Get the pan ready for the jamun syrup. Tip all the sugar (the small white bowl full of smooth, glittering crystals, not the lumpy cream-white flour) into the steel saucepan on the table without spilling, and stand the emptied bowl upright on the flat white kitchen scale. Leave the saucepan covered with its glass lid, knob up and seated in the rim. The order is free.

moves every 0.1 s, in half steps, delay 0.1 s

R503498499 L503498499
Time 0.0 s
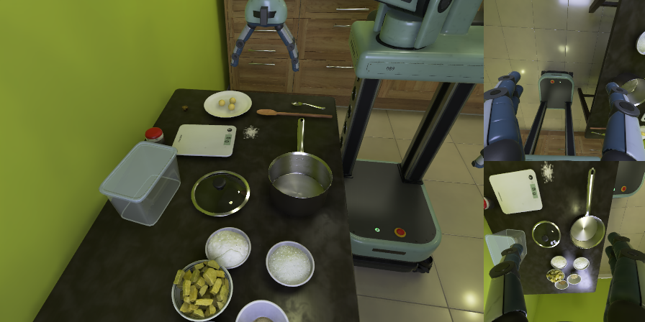C544 R507580420500600500599500484126t500425646i512574647m488574647e528527431 L616591340500600500401500516126t500575645i512426647m488426647e629535360

R502500494503506499500
R504506483503514499500
R506520466508528498500
R508536445514546497500
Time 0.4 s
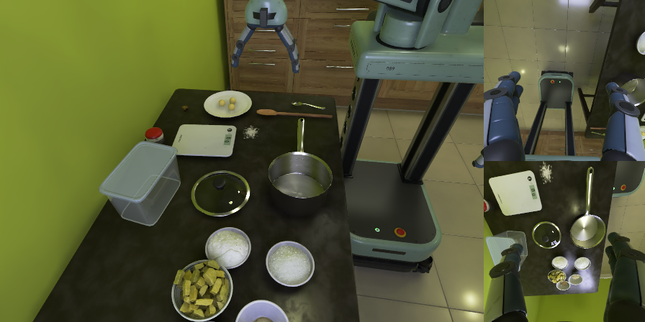C544 R507580418500600501598500480126t500425646i512574647m488574647e528527430 L616591340500600500401500516126t500575645i512426647m488426647e629535360

R509552429519560493500
R509564417520570492500
R508570412519574489500
R509574410519578486500
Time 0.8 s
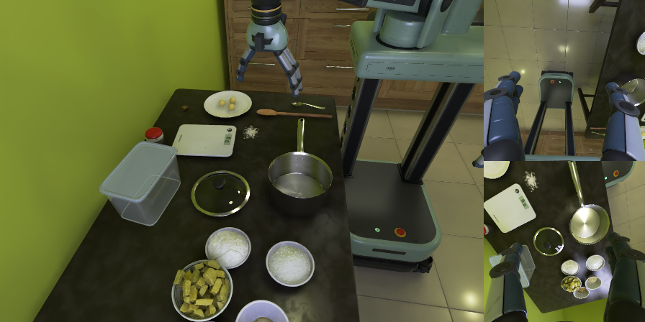C544 R509589408506599510587500450126t500425646i512574647m488574647e526533418 L616591340500600500401500516126t500575645i512426647m488426647e629535360

R510576408518578483500
R510576408517578482500
R509576410513578480500
R508576412511578481500 L500498500
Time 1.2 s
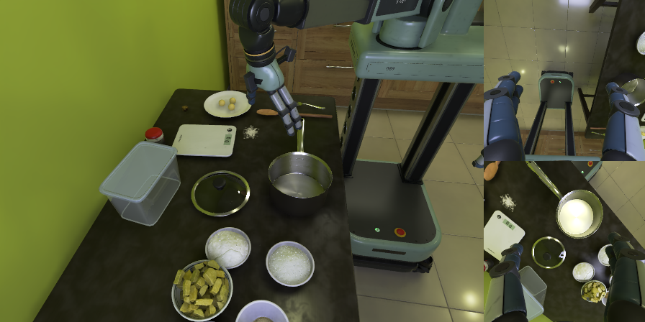C544 R510601394520597514558500419126t500425646i512574647m488574647e519543402 L616591340500600500401500516126t500575645i512426647m488426647e629535360

R510576413507578478500
R512576414506580477500
R512576417504580476500
R515576419502580475500
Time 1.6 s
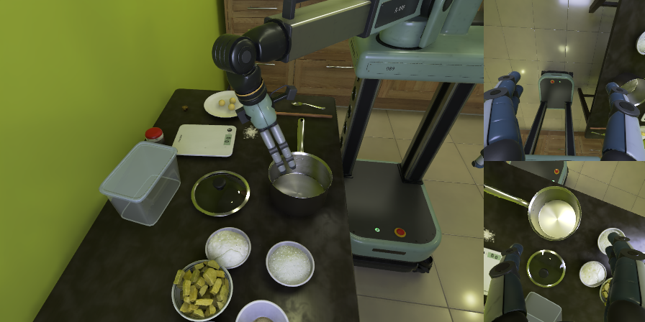C544 R512613379536593507519500402126t500425646i512574647m488574647e511555392 L616591340500600500401500516126t500575645i512426647m488426647e629535360

R518576423499578476500
R521576425497578476500
R519576421494578477500
R515574419491580477500
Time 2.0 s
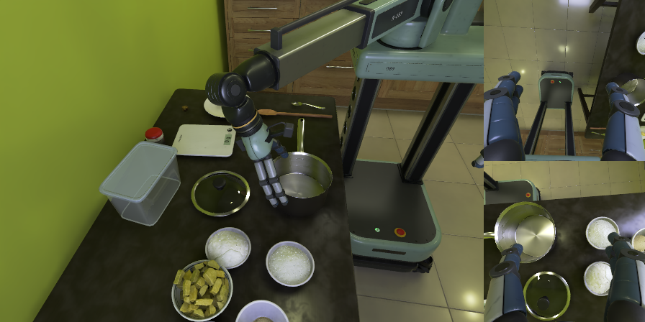C544 R515626367547587489477500403126t500425646i512574647m488574647e506569389 L615591340500600500401500516126t500575645i512426647m488426647e629535360

R509574415488580478500
R505572410486580478500
R505574410483578482500
R507574411482578483500
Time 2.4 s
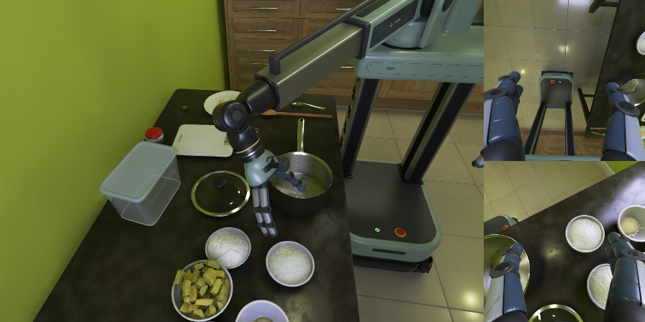C544 R517638352547580463438500421126t500425646i512574647m488574647e507583390 L615591340500600500401500516126t500575645i512426647m488426647e629535360

R507568421483570486500
R508560433483560489500
R508546452487544494500
R508530469
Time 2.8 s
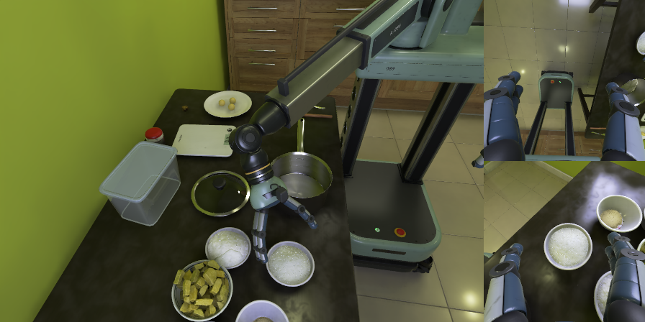C544 R517648339536573441414501449126t500425646i512574647m488574647e513596391 L615591340500600500401500516126t500575645i512426647m488426647e629535360

R506516484496514499500
hold
hold
hold
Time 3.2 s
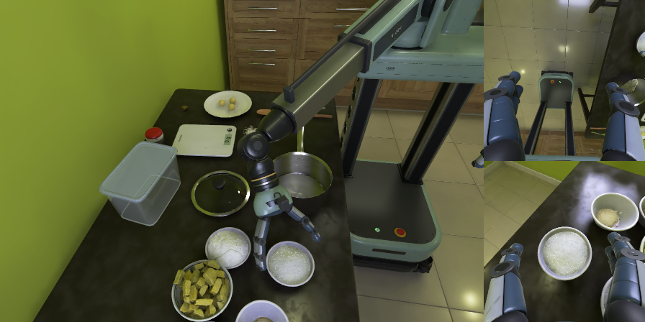C544 R518651336531571436410500457126t500425646i512574647m488574647e517601391 L615591340500600500401500516126t500575645i512426647m488426647e629535360

hold
hold
hold
R502496501
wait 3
R504508498
R506522494
R508544488
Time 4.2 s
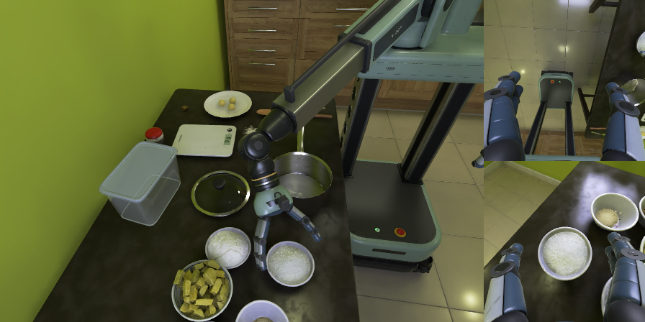C544 R518652336531571436410500457126t500425646i512574647m488574647e517601391 L616591340500600500401500516126t500575645i512426647m488426647e629535360

R510560485502498501500
R509562482
R510556485
R508542488
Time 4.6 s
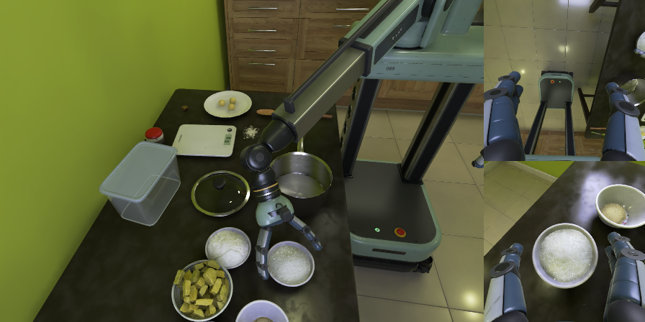C544 R519660334531571437410500456126t500425646i512574647m488574647e518608389 L615591340500600500401500516126t500575645i512426647m488426647e629535360

R504526493
R502514497
hold
hold
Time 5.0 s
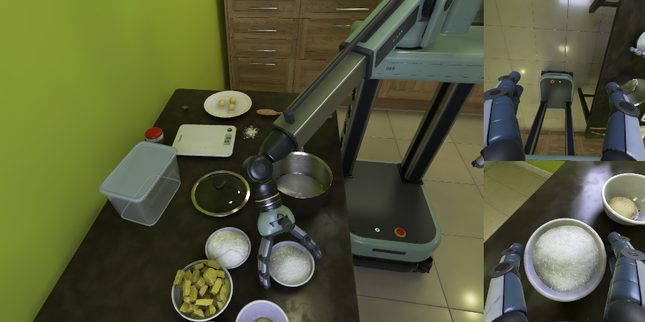C544 R520665333531571437410500456126t500425646i512574647m488574647e518613387 L615591340500600500401500516126t500575645i512426647m488426647e629535360

hold
hold
Rt500511500i500488500m500488500
Rt500512500
Rt500511500i500489500m500489500
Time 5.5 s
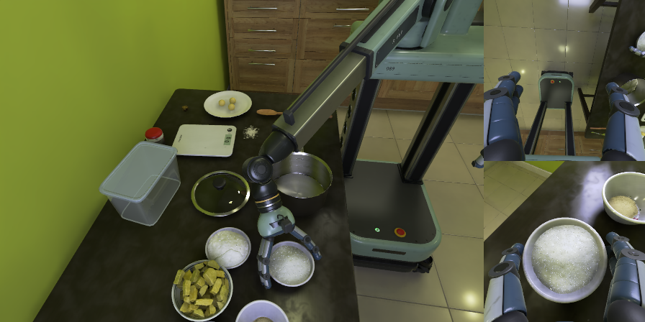C544 R520666333531571437410500456119t500431646i512567647m488567647e518613387 L616591340500600500401500516126t500575645i512426647m488426647e629535360

Rt500508499i500490499m500490499
Rt500506500i500489500m500489500
Rt500498500i500500499m500489500
Rt500504502i500495501m500498501
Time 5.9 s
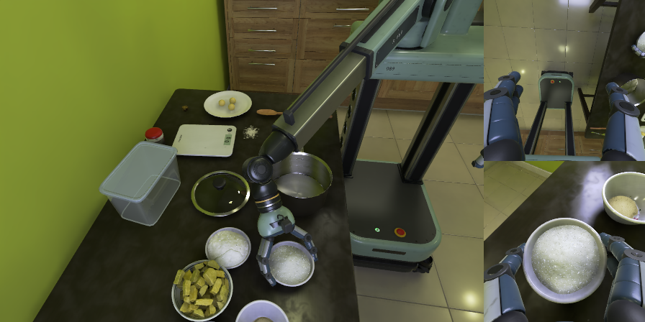C544 R520666333531571437410500456101t500438645i512558646m488555647e518613387 L616591340500600500401500516126t500575645i512426647m488426647e629535360

Rt500517503i500488502m500494501
Rt500528503i500480502m500488502
Rt500526502m500485501
R502492501t500527500i500475500m500480500
R502482504i500474500
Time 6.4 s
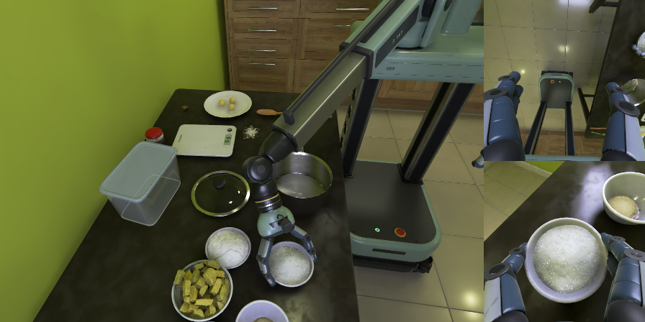C544 R520666333531571437410500456100t500440646i512559647m488555647e518613387 L616591340500600500401500516126t500575645i512426647m488426647e629535360

R503462514500498500500
R501436532500494500500
R501416553500490500500
R499400574499484502500
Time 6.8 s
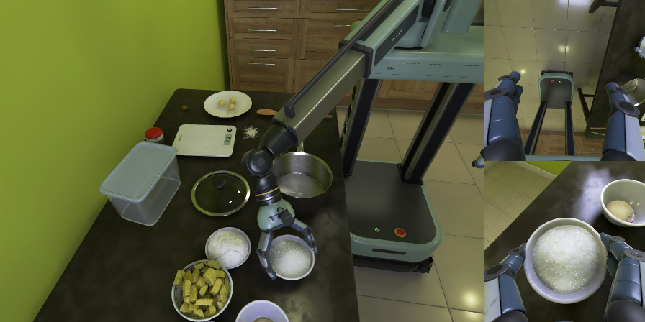C544 R520660335532571438411500454098t500440645i512558646m488553646e518610389 L615591340500600500401500516126t500575645i512426647m488426647e629535360

R499396588500482500500
R498394597498480499500
R499406603498478499500
R498424611500476500500
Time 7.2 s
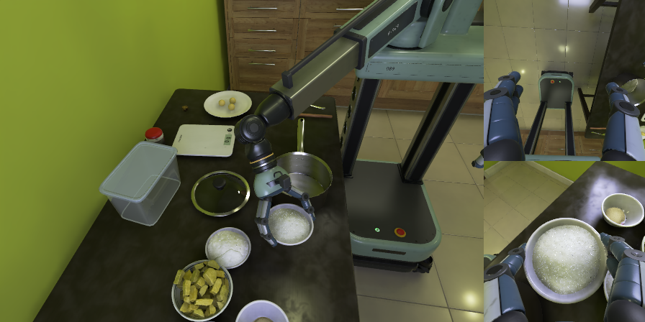C544 R519644349538571440416500446098t500440645i512558646m488553646e516596399 L615591340500600500401500516126t500575645i512426647m488426647e629535360

R499448621500472500500
R499472631500470500500
R499486639500470500500
R499494643500470500500
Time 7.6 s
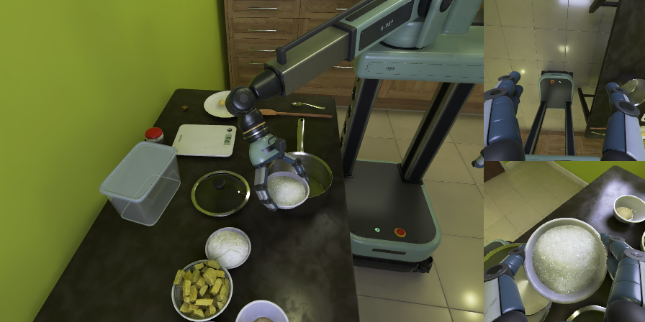C544 R519636368546571446424499435098t500440645i512558646m488553646e513588413 L615591340500600500401500516126t500575645i512426647m488426647e629535360

R499496643501470498500
R498498640501468498500
R500498627505472503500
R500496605509476511500
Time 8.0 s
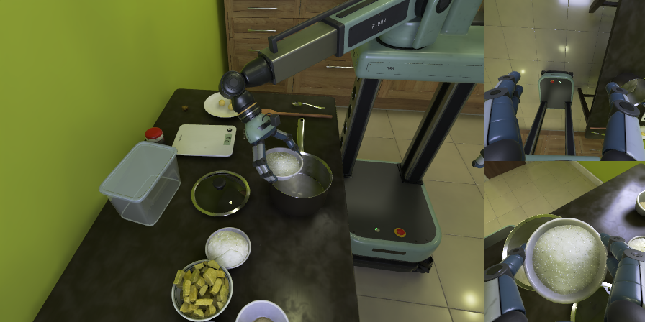C544 R519636391554571454436499423098t500440645i512558646m488553646e509588428 L615591340500600500401500516126t500575645i512426647m488426647e629535360

R501492575516482520500
R500490543523490530500
R501488520524496535500
R503488507524498535500
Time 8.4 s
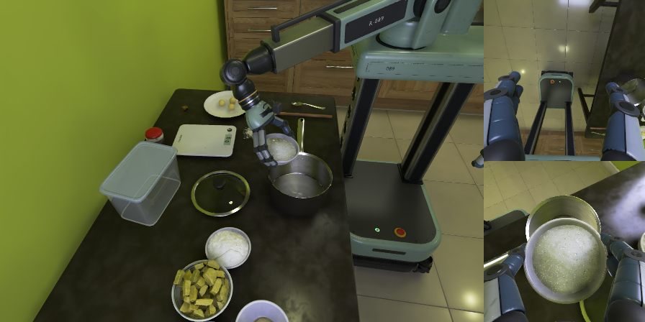C544 R518636403549580465443500418098t500440645i512558646m488553646e510584434 L615591340500600500401500516126t500575645i512426647m488426647e629535360

R503490502521498530500
R502492501514500522500
R500494500508500513500
hold
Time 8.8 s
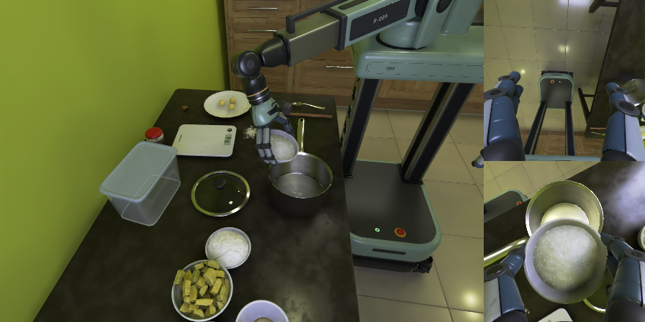C544 R518635404536590475444499417098t500440645i512558646m488553646e518577431 L615591340500600500401500516126t500575645i512426647m488426647e629535360

hold
R503496499502500501500
hold
hold
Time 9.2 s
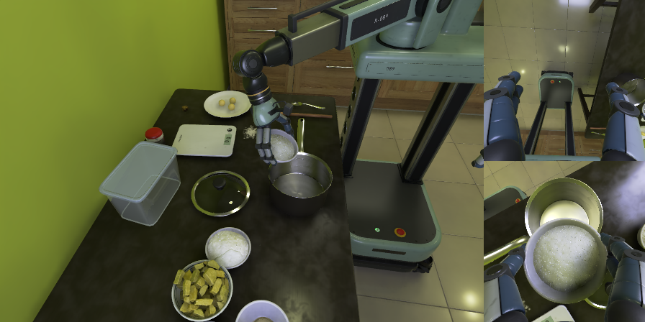C544 R518635404535590476444500417098t500440645i512558646m488553646e519576430 L615591340500600500401500516126t500575645i512426647m488426647e629535360

hold
hold
hold
R501494498504500505500
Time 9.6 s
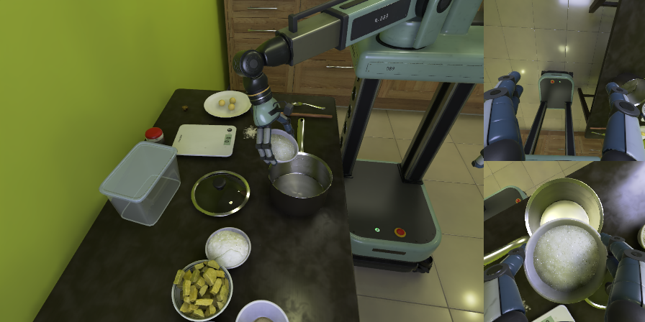C544 R518635403535591476444500417098t500440645i512558646m488553646e519576430 L615591340500600500401500516126t500575645i512426647m488426647e629535360

R503492499508500510500
R505490496514500522500
R508490496522500532500
R509490494528498540500
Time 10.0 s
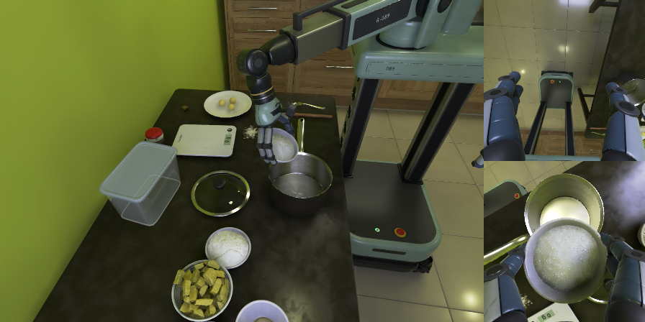C544 R518634403529594480444500417098t500440645i512558646m488553646e522575428 L615591340500600500401500516126t500575645i512426647m488426647e629535360

R512490493531498544500
R512492493531500544500
R513494492529500543500
R511496491526500541500
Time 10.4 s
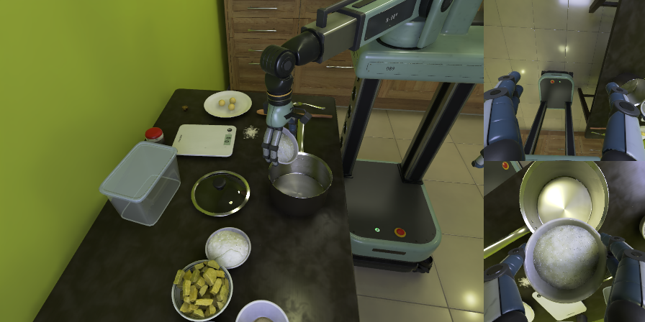C544 R519634403506600496444501417098t500440645i512558646m488553646e534571421 L615591340500600500401500516126t500575645i512426647m488426647e629535360

R511496491525500538500
R513496492523500537500
R514496490523500534500
R516498491523500534500
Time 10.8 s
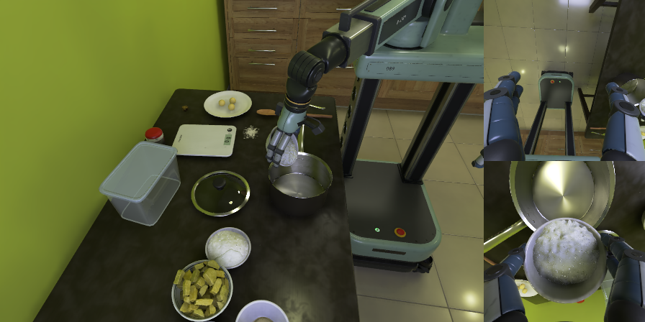C544 R520634402486598510444500417098t500440645i512558646m488553646e546571414 L615591340500600500401500516126t500575645i512426647m488426647e629535360

R516498491523500534500
R516498491523500534500
R516496491523500534500
R517496489523500534500
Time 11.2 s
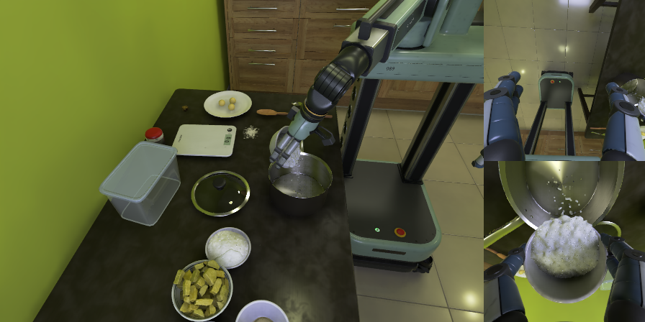C544 R522634401468592522444500417098t500440645i512558646m488553646e556574408 L616591340500600500401500516126t500575645i512426647m488426647e629535360

R517496489523500534500
R517496489523498534500
R517496489523498534500
R517496489524500533500t500528500i500475500m500479500
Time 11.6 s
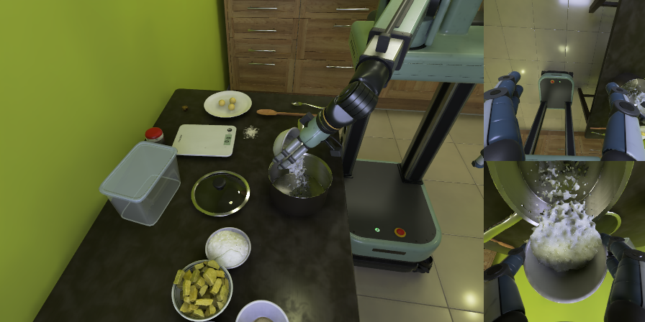C544 R524633399449579534444500417098t500440645i512558646m488553646e568580400 L616591340500600500401500516126t500575645i512426647m488426647e629535360

R517496489524500533500
R517498489523500534500
R517498489523500534500
R518500488523500534500
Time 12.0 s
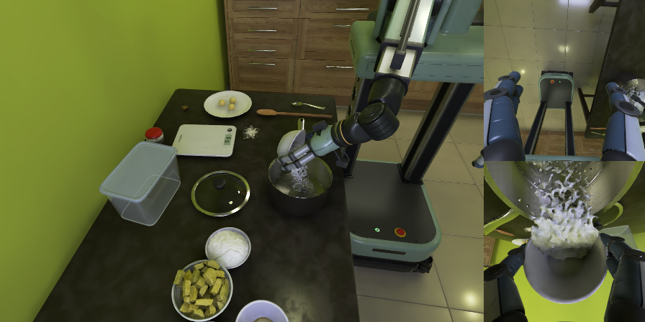C544 R526633398438566542444500417098t500440645i512557646m488553646e574585395 L616591340500600500401500516126t500575645i512426647m488426647e629535360

R519500486524500535500
R523500484527500539500
R525500483527500542500
R528496483531500544500
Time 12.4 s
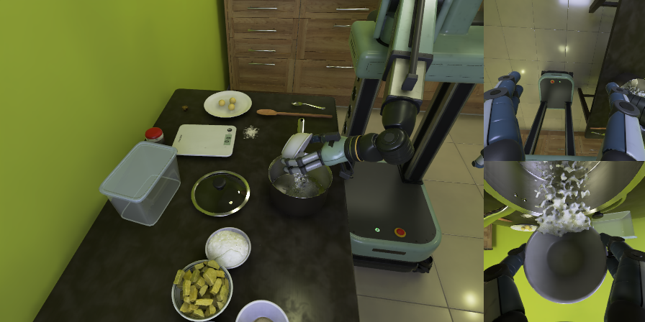C544 R529633396427546550444500417098t500440645i512557646m488553646e581595389 L616591340500600500401500516126t500575645i512426647m488426647e629535360

R529492481532500545500
R527488482532500545500
R525488483529500543500
R522488486524500535500
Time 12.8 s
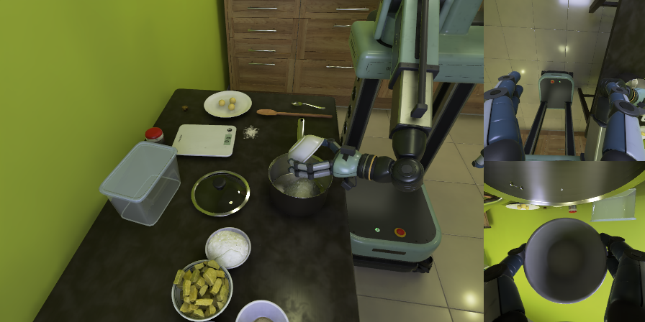C544 R533631394419518555444500417098t500440645i512557646m488553646e588608383 L616591340500600500401500516126t500575645i512426647m488426647e629535360

R517490489518500527500
R510492492511500517500
R505496496
R503498499
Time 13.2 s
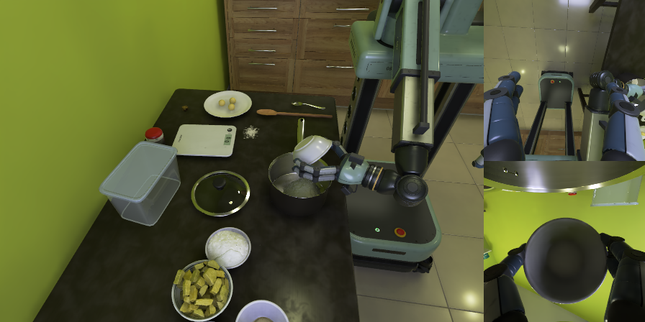C544 R535630392417501556444500417098t500440645i512557646m488553646e591617379 L616591340500600500401500516126t500575645i512426647m488426647e629535360

hold
hold
hold
hold
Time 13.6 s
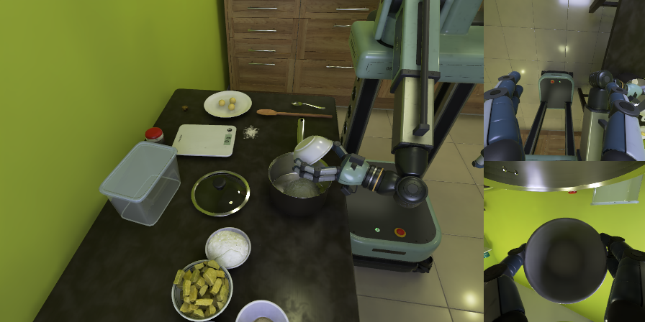C544 R535630392417500556444500417098t500440645i512557646m488553646e591618379 L616591340500600500401500516126t500575645i512426647m488426647e629535360

hold
hold
R490492508494504494500
R477486516488508485500
R455476532478516471500
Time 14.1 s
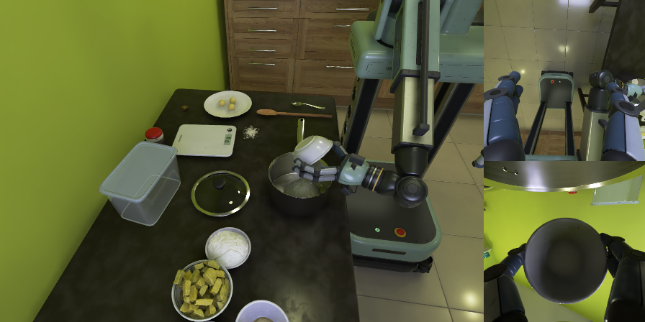C544 R535629392417501556444500417098t500440645i512557646m488553646e591617379 L616591340500600500401500516126t500575645i512426647m488426647e629535360

R436470546469524460500
R420466559460530452500
R411468566452534449500
R407476568448534449500
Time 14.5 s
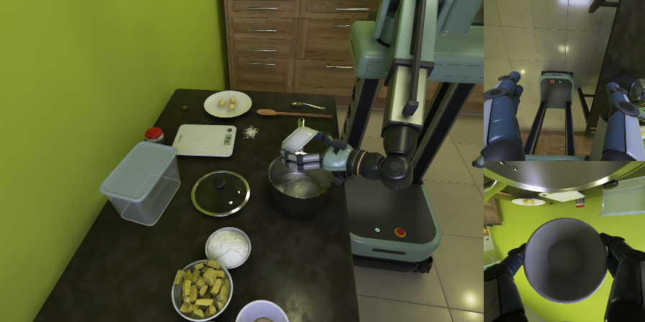C544 R526626398427524564435500424098t500440645i512557646m488553646e579603382 L616591340500600500401500516126t500575645i512426647m488426647e629535360

R404482568444534451500
R403486570442534454500
R404488573439536457500
R402490574437536461500
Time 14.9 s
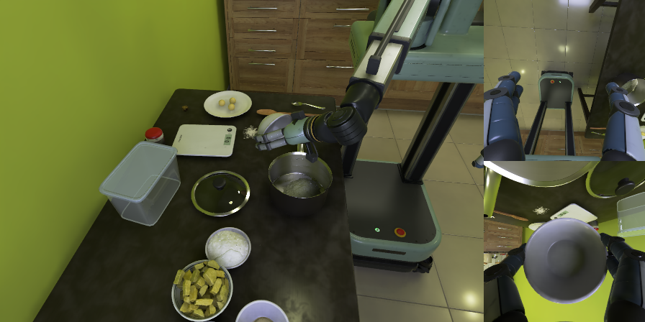C544 R512624409451560563421500438098t500440645i512557646m488553646e555583391 L616591340500600500401500516126t500575645i512426647m488426647e629535360

R404492576433536463500
R404492576431534466500
R404492576432534469500
R404494576431534473500
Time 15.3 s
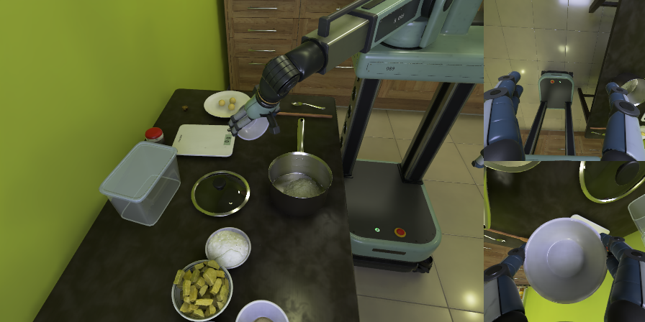C544 R497624421479587544410500456098t500440645i512557646m488553646e530569410 L615591340500600500401500516126t500575645i512426647m488426647e629535360

R403498577429536477500
R405514578427536480500
R406532579426536485500
R406558579427536487500
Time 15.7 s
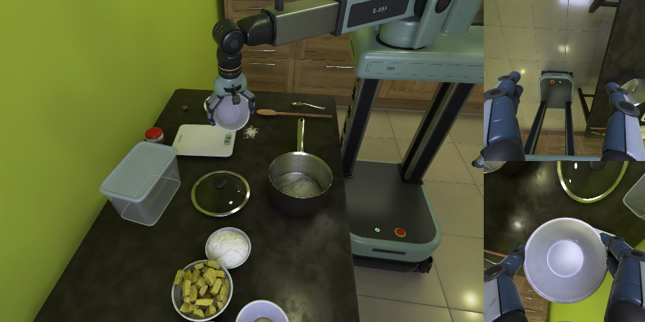C544 R482625432498600510404500474098t500440645i512557646m488553646e507564435 L615591340500600500401500516126t500575645i512426647m488426647e629535360

R409578579425536491500
R409590579424536495500
R410596577425536498500
R414598575427536502500
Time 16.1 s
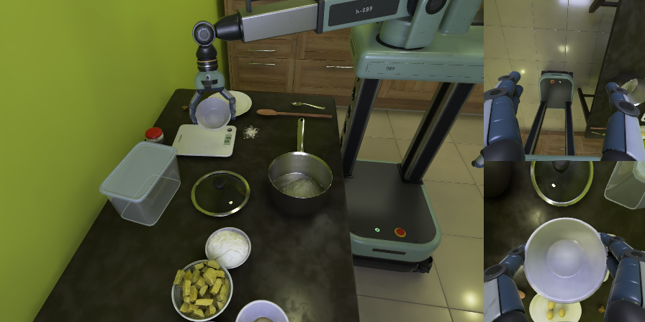C544 R467636443503595469400500493098t500440645i512557646m488553646e491575465 L615591340500600500401500516126t500575645i512426647m488426647e629535360

R420598569433534503500 L503500499
R438592557446528505500
R456580541462520506500
R476562522478512504500
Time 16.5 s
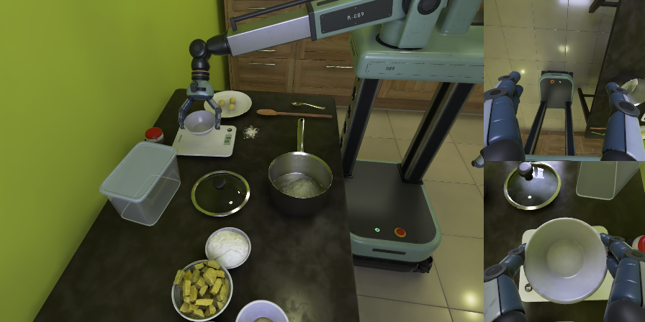C544 R454652453494577437401501511098t500440645i512557646m488553646e482598490 L615591340500600500401500516126t500575645i512426647m488426647e629535360

R491546511
R498528503
R503516499
R501506498
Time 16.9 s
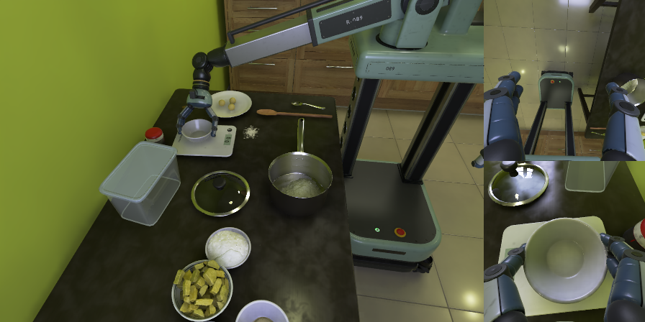C544 R451661456489571430401500516098t500440645i512557646m488553646e481610496 L615591340500600500401500516126t500575645i512426647m488426647e629535360

hold
hold
Rt500514502i500487501m500490501
R501496498t500499500i500500501m500500501
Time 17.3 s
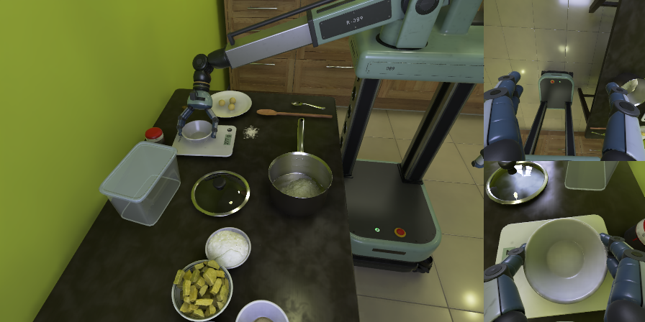C544 R451661456489571430401500516098t500440645i512557646m488553646e481610496 L616591340500600500401500516126t500575645i512426647m488426647e629535360

Rt500498500i500502500m500502500
R503492499t500497500i500504500m500503500
R502484501t500491500i500509500m500511500
R502472504t500489501i500512501m500522499
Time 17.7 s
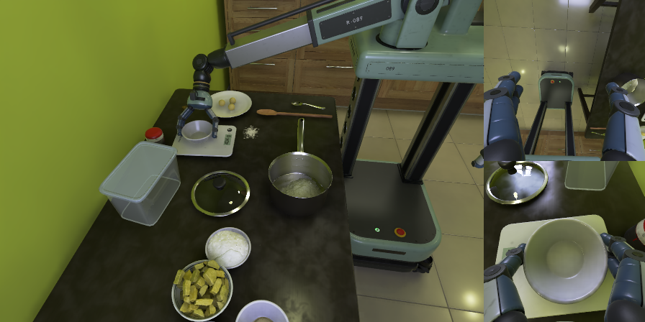C544 R451661456489571430401500516105t500436644i512560646m488556646e481610496 L616591340500600500401500516126t500575645i512426647m488426647e629535360

R502452504t500492502i500508501m500518500
R506434502503500499500t500498501i500506500m500508500
R515424481510500499500t500499500
R523424455520500499500
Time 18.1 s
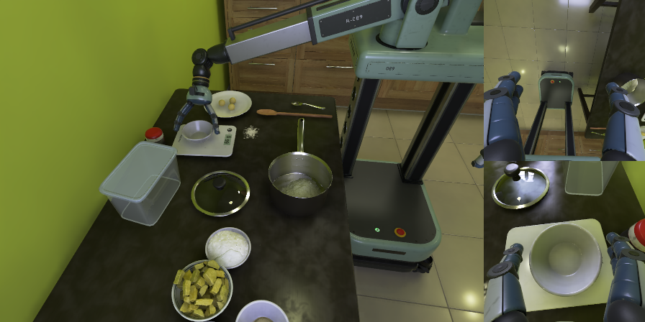C544 R451656456489571430401500516126t500426646i512572647m488576646e482605496 L615591340500600500401500516126t500575645i512426647m488426647e629535360

R536432416532500495500
R545444386543500493500
R551456361549500492500
R555470352553500492500
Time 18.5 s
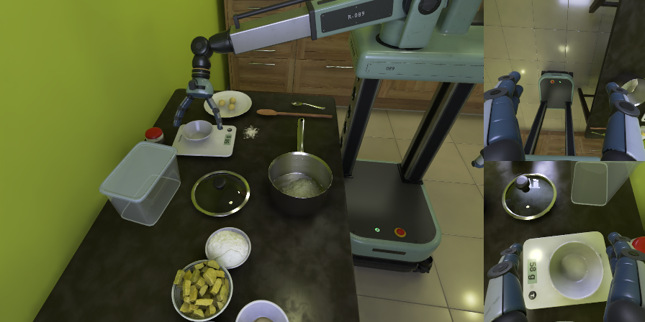C544 R455645446491580441401500516126t500425645i512574646m488575646e486591482 L616591340500600500401500516126t500575645i512426647m488426647e629535360

R557480346556500492500
R557488346556500492500
R557500346556500492500
R555510352553500492500
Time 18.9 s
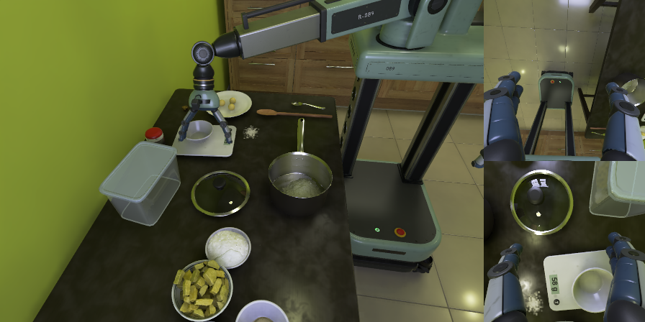C544 R464642423495595468401501516126t500425645i512574646m488575646e491581449 L615591340500600500401500516126t500575645i512426647m488426647e629535360

R549522369547500495500
R540530392538500497500
R529528428526500498500
R516520458514500497500
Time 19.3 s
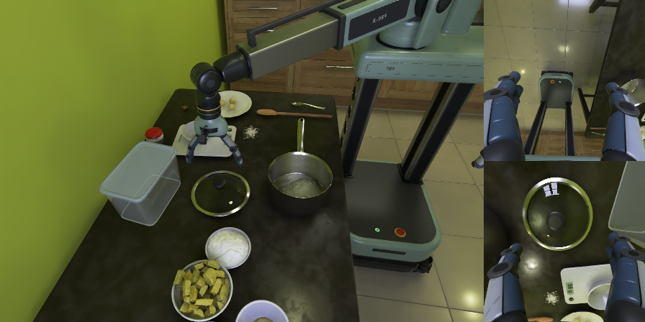C544 R472645403499600494401500516126t500425645i512574646m488575646e495581418 L616591340500600500401500516126t500575645i512426647m488426647e629535360

R508510481
hold
hold
hold
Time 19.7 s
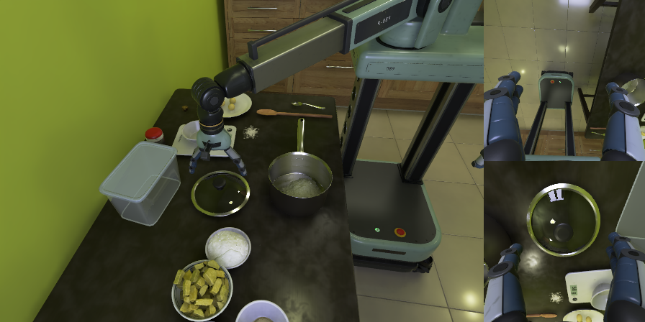C544 R474648398500600500401500516126t500425645i512574646m488575646e495583410 L616591340500600500401500516126t500575645i512426647m488426647e629535360

hold
R501506498t500512500i500488500m500487500
R501516496t500513500
R500532493t500511500i500489500m500489500
R500546493t500508500i500489500m500489500
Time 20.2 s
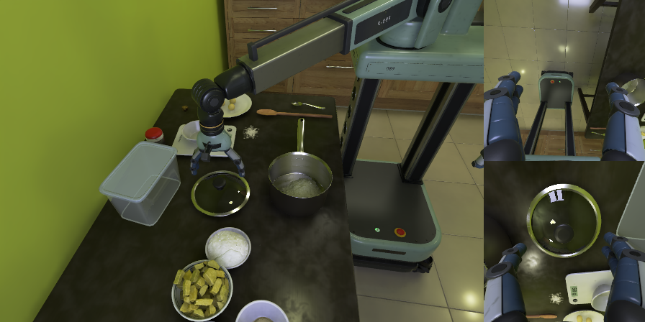C544 R474650397500600500401500516109t500436646i512563647m488563647e495585409 L616591340500600500401500516126t500575645i512426647m488426647e629535360

R500550493t500506500i500489500m500488500
R501546496t500506500i500489500m500489500
R501532496t500506500i500489500m500489500
R501522498t500507500i500489500m500488500
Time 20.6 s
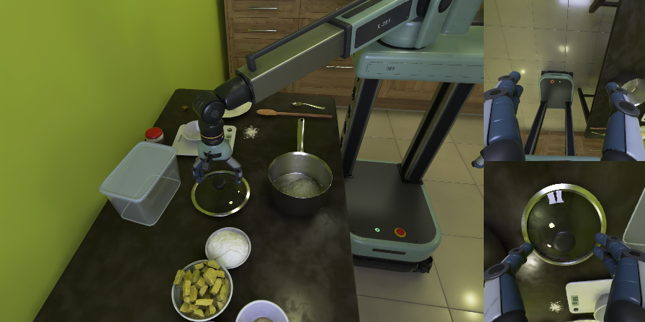C544 R474657396500600500401500516092t500443646i512552647m488552647e495591409 L615591340500600500401500516126t500575645i512426647m488426647e629535360

Rt500507500i500489500m500488500
Rt500508500i500495500m500495500
Rt500509500i500495500m500495500
Rt500509500i500496500
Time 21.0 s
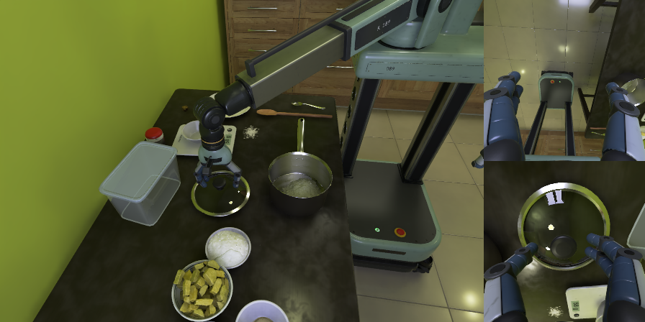C544 R474660396500600500401500516072t500451646i512541647m488540647e495593408 L616591340500600500401500516126t500575645i512426647m488426647e629535360

Rt500504500i500500499m500499500
Rt500504499i500493499m500494499
Rt500505500i500494500m500494500
Rt500512500i500488500m500488500
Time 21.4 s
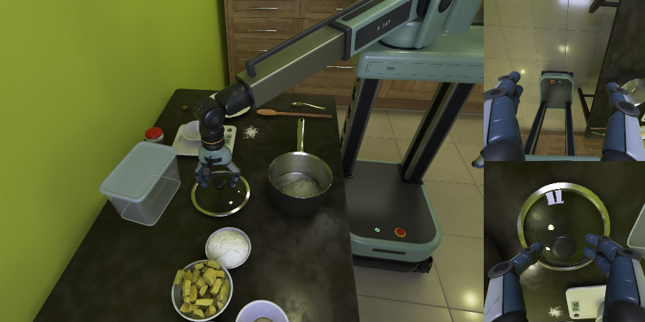C544 R473660396500600500401500516062t500458646i512538646m488537647e495593408 L616591340500600500401500516126t500575645i512426647m488426647e629535360

Rt500512500i500488500m500488500
Rt500512500i500488500m500488500
Rt500513500i500488500m500488500
Rt500503500i500491500m500495500
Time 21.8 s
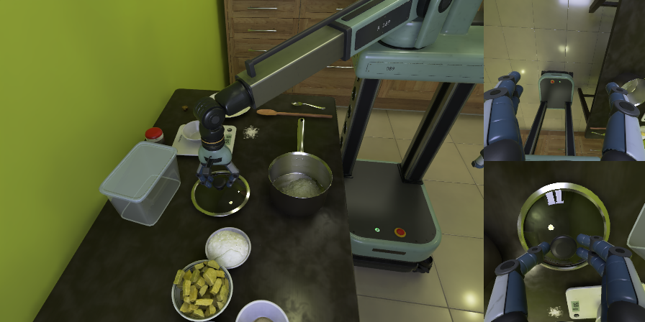C544 R473660396500600500401500516037t500471646i512525646m488524647e495593408 L616591340500600500401500516126t500575645i512426647m488426647e629535360

Rt500505498i500497499m500496499
Rt500514495i500491497m500490496
Rt500524491i500485494m500484494
Rt500526490i500483493m500482493
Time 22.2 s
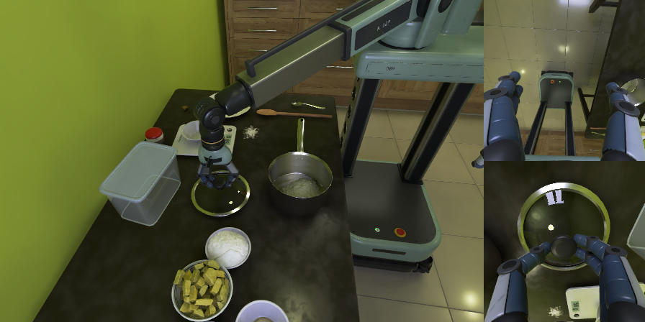C544 R473660396500600500401500516032t500473646i512522647m488522647e495593408 L616591340500600500401500516126t500575645i512426647m488426647e629535360

R503494499i500482493m500481493
R503484499i500483494
R506468499
R513440499
R522410500
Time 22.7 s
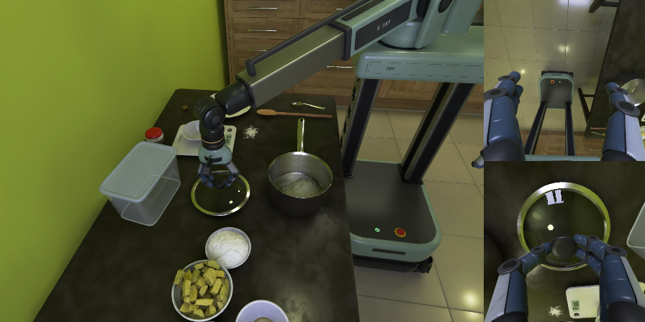C544 R474659396500600500401500516030t500474645i512521646m488521646e495592408 L615591340500600500401500516126t500575645i512426647m488426647e629535360

R532384499
R542372499
R557378497
R573394498
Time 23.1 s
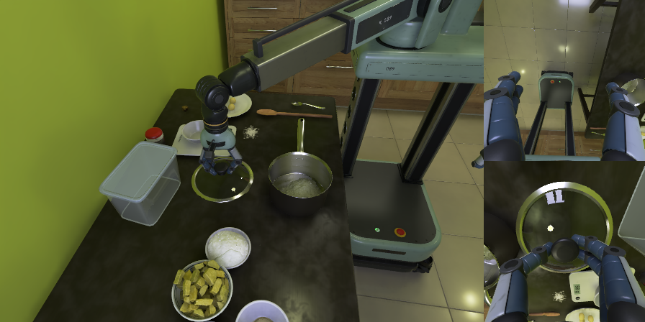C544 R478643396500600500401500516024t500477644i512518645m488519645e499579409 L615591340500600500401500516126t500575645i512426647m488426647e629535360

R596424497
R615454497
R632476496
R640488495
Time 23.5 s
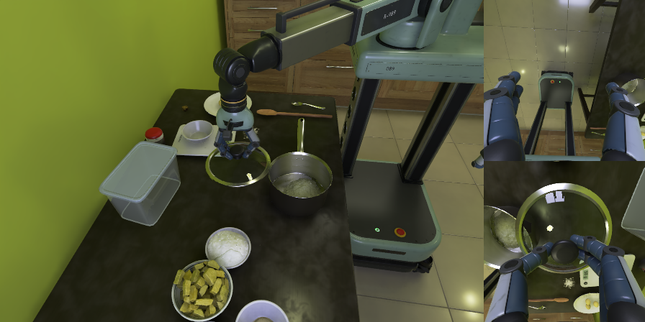C544 R493630395500600500401500516024t500477644i512516645m488520645e517567410 L616591340500600500401500516126t500575645i512426647m488426647e629535360

R645494495
R645496495
R638500498
R626506498
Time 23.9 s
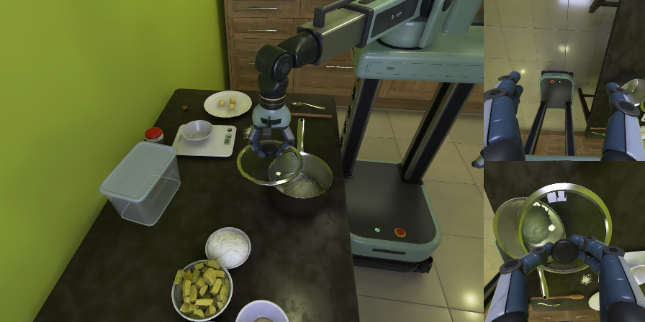C544 R513629394499600500401500516024t500477644i512516645m488520645e533567411 L616591340500600500401500516126t500575645i512426647m488426647e629535360

R598514498
R566522498
R536522500
R517518499
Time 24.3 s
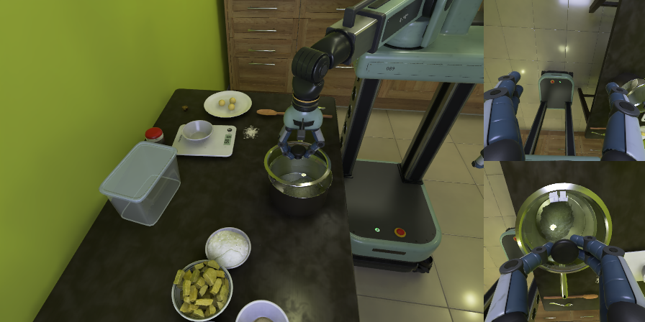C544 R530631394500600500401500516024t500477644i512516645m488519645e548569412 L616591340500600500401500516126t500575645i512426647m488426647e629535360

hold
hold
hold
hold
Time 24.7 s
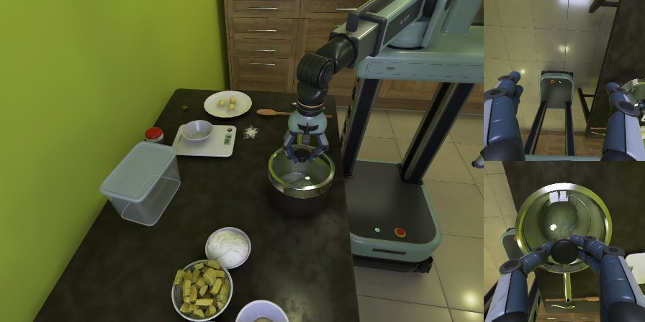C544 R532634394500600500401500516024t500477644i512516645m488520645e549571412 L616591340500600500401500516126t500575645i512426647m488426647e629535360

hold
R500500500
R501504498
R501508498
R502510497
R501512498
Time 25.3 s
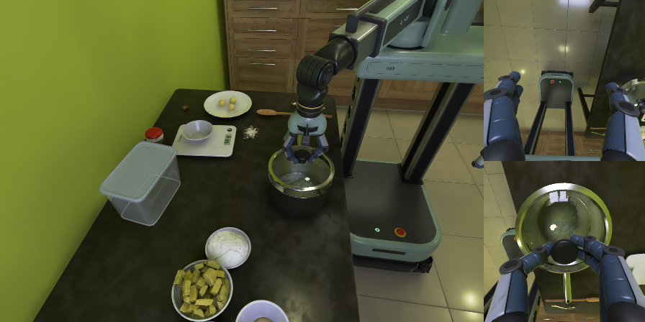C544 R532635394500600500401500516024t500477644i512516645m488520645e549572412 L616591340500600500401500516126t500575645i512426647m488426647e629535360

R501512498
R500512500
R500510500
R502510501
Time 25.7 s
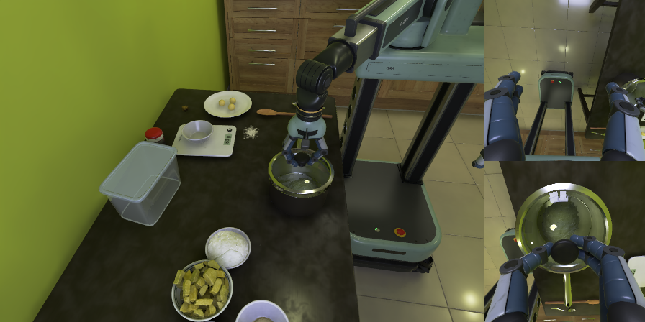C544 R532638394500600500401500516024t500477644i512516645m488520645e549574411 L616591340500600500401500516126t500575645i512426647m488426647e629535360

R503510499
R503510499
R503510499
R502510501
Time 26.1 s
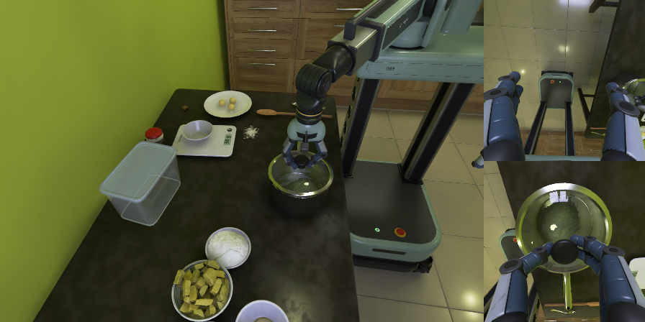C544 R532640394500600500401500516024t500477644i512516645m488519645e549575411 L616591340500600500401500516126t500575645i512426647m488426647e629535360

R502512501
R500496500500500500500i500489496
hold
hold
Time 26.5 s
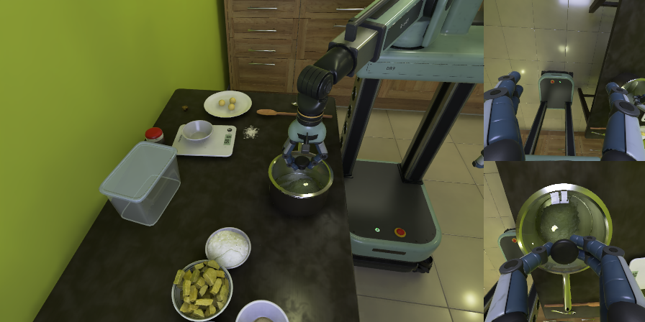C544 R532640393499600500401499516024t500477645i512516645m488519645e550576411 L616591340500600500401500516126t500575645i512426647m488426647e629535360

hold
hold
hold
Rt500520492i500490496m500484495
R501498503498500499500t500510497i500495498m500492498
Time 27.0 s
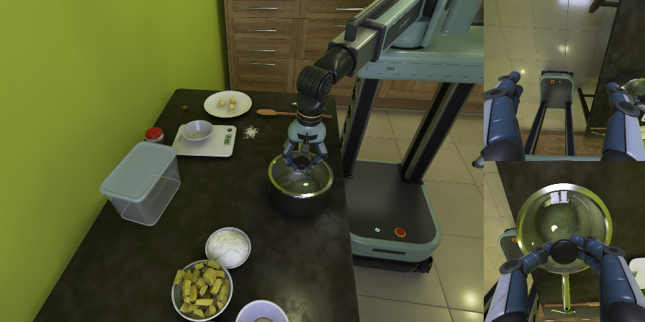C544 R532640393499600501401499516024t500477645i512516645m488519645e550576411 L616591340500600500401500516126t500575645i512426647m488426647e629535360

R501496503t500499500i500501500m500500501
Rt500498500i500502500m500502500
R502492501t500496499i500505500m500505500
R502484501t500489500i500516501m500514501
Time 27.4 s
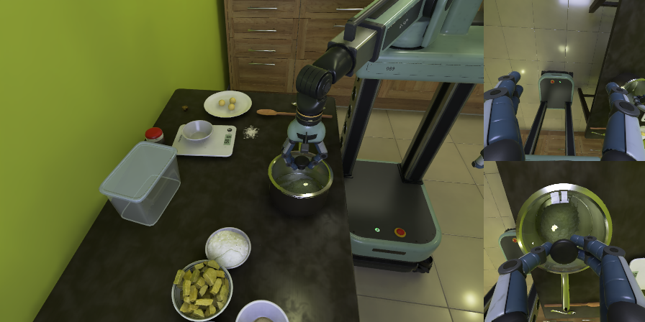C544 R532640393500600500401500516027t500474645i512517645m488520645e549576411 L616591340500600500401500516126t500575645i512426647m488426647e629535360

R502472504t500474500i500530501m500527501
R503450507t500464500i500541500m500539500
R504432512t500477500i500529500m500528500
R503412521i500515500m500515500
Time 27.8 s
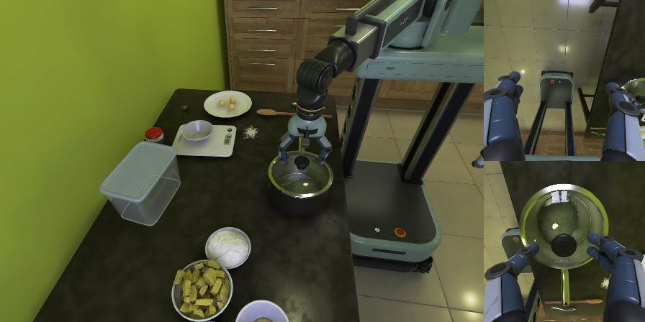C544 R532635394500600500401500516088t500446646i512550647m488550647e549573412 L616591340500600500401500516126t500575645i512426647m488426647e629535360

R504402529i500503500m500503500
R506396535
R507400536
R506416530
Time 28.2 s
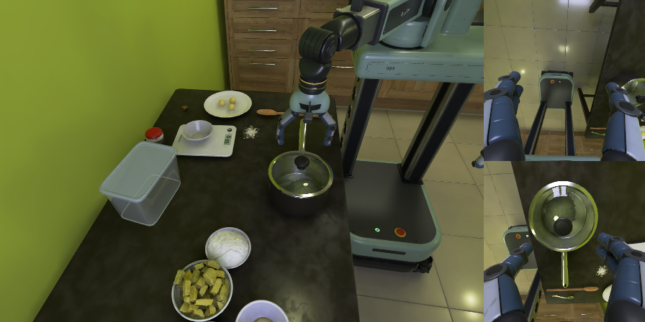C544 R532620399500600500401500516100t500441645i512558647m488559647e550561416 L616591340500600500401500516126t500575645i512426647m488426647e629535360

R504438522
R503462514
hold
hold
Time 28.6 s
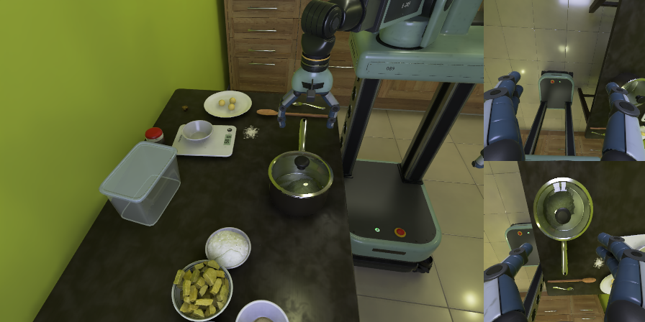C544 R533611402500600500401500516100t500441645i512558647m488559647e551553419 L616591340500600500401500516126t500575645i512426647m488426647e629535360

hold
hold
hold
hold
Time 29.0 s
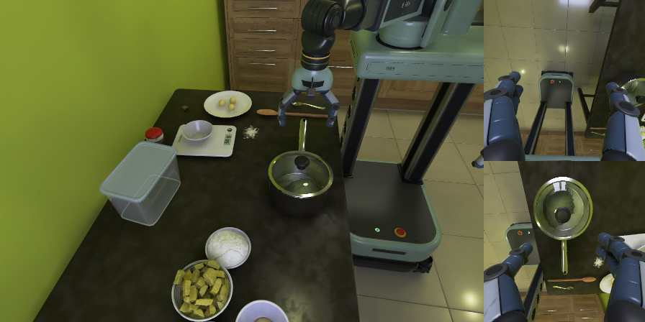C544 R533611402500600500401500516100t500441645i512558647m488559647e551552420 L616591340500600500401500516126t500575645i512426647m488426647e629535360

hold
hold
hold
hold
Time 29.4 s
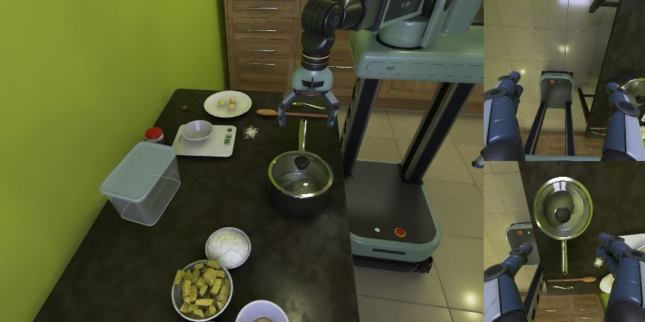C544 R533611402500600500401500516100t500441645i512558647m488559647e551552420 L616591340500600500401500516126t500575645i512426647m488426647e629535360

done
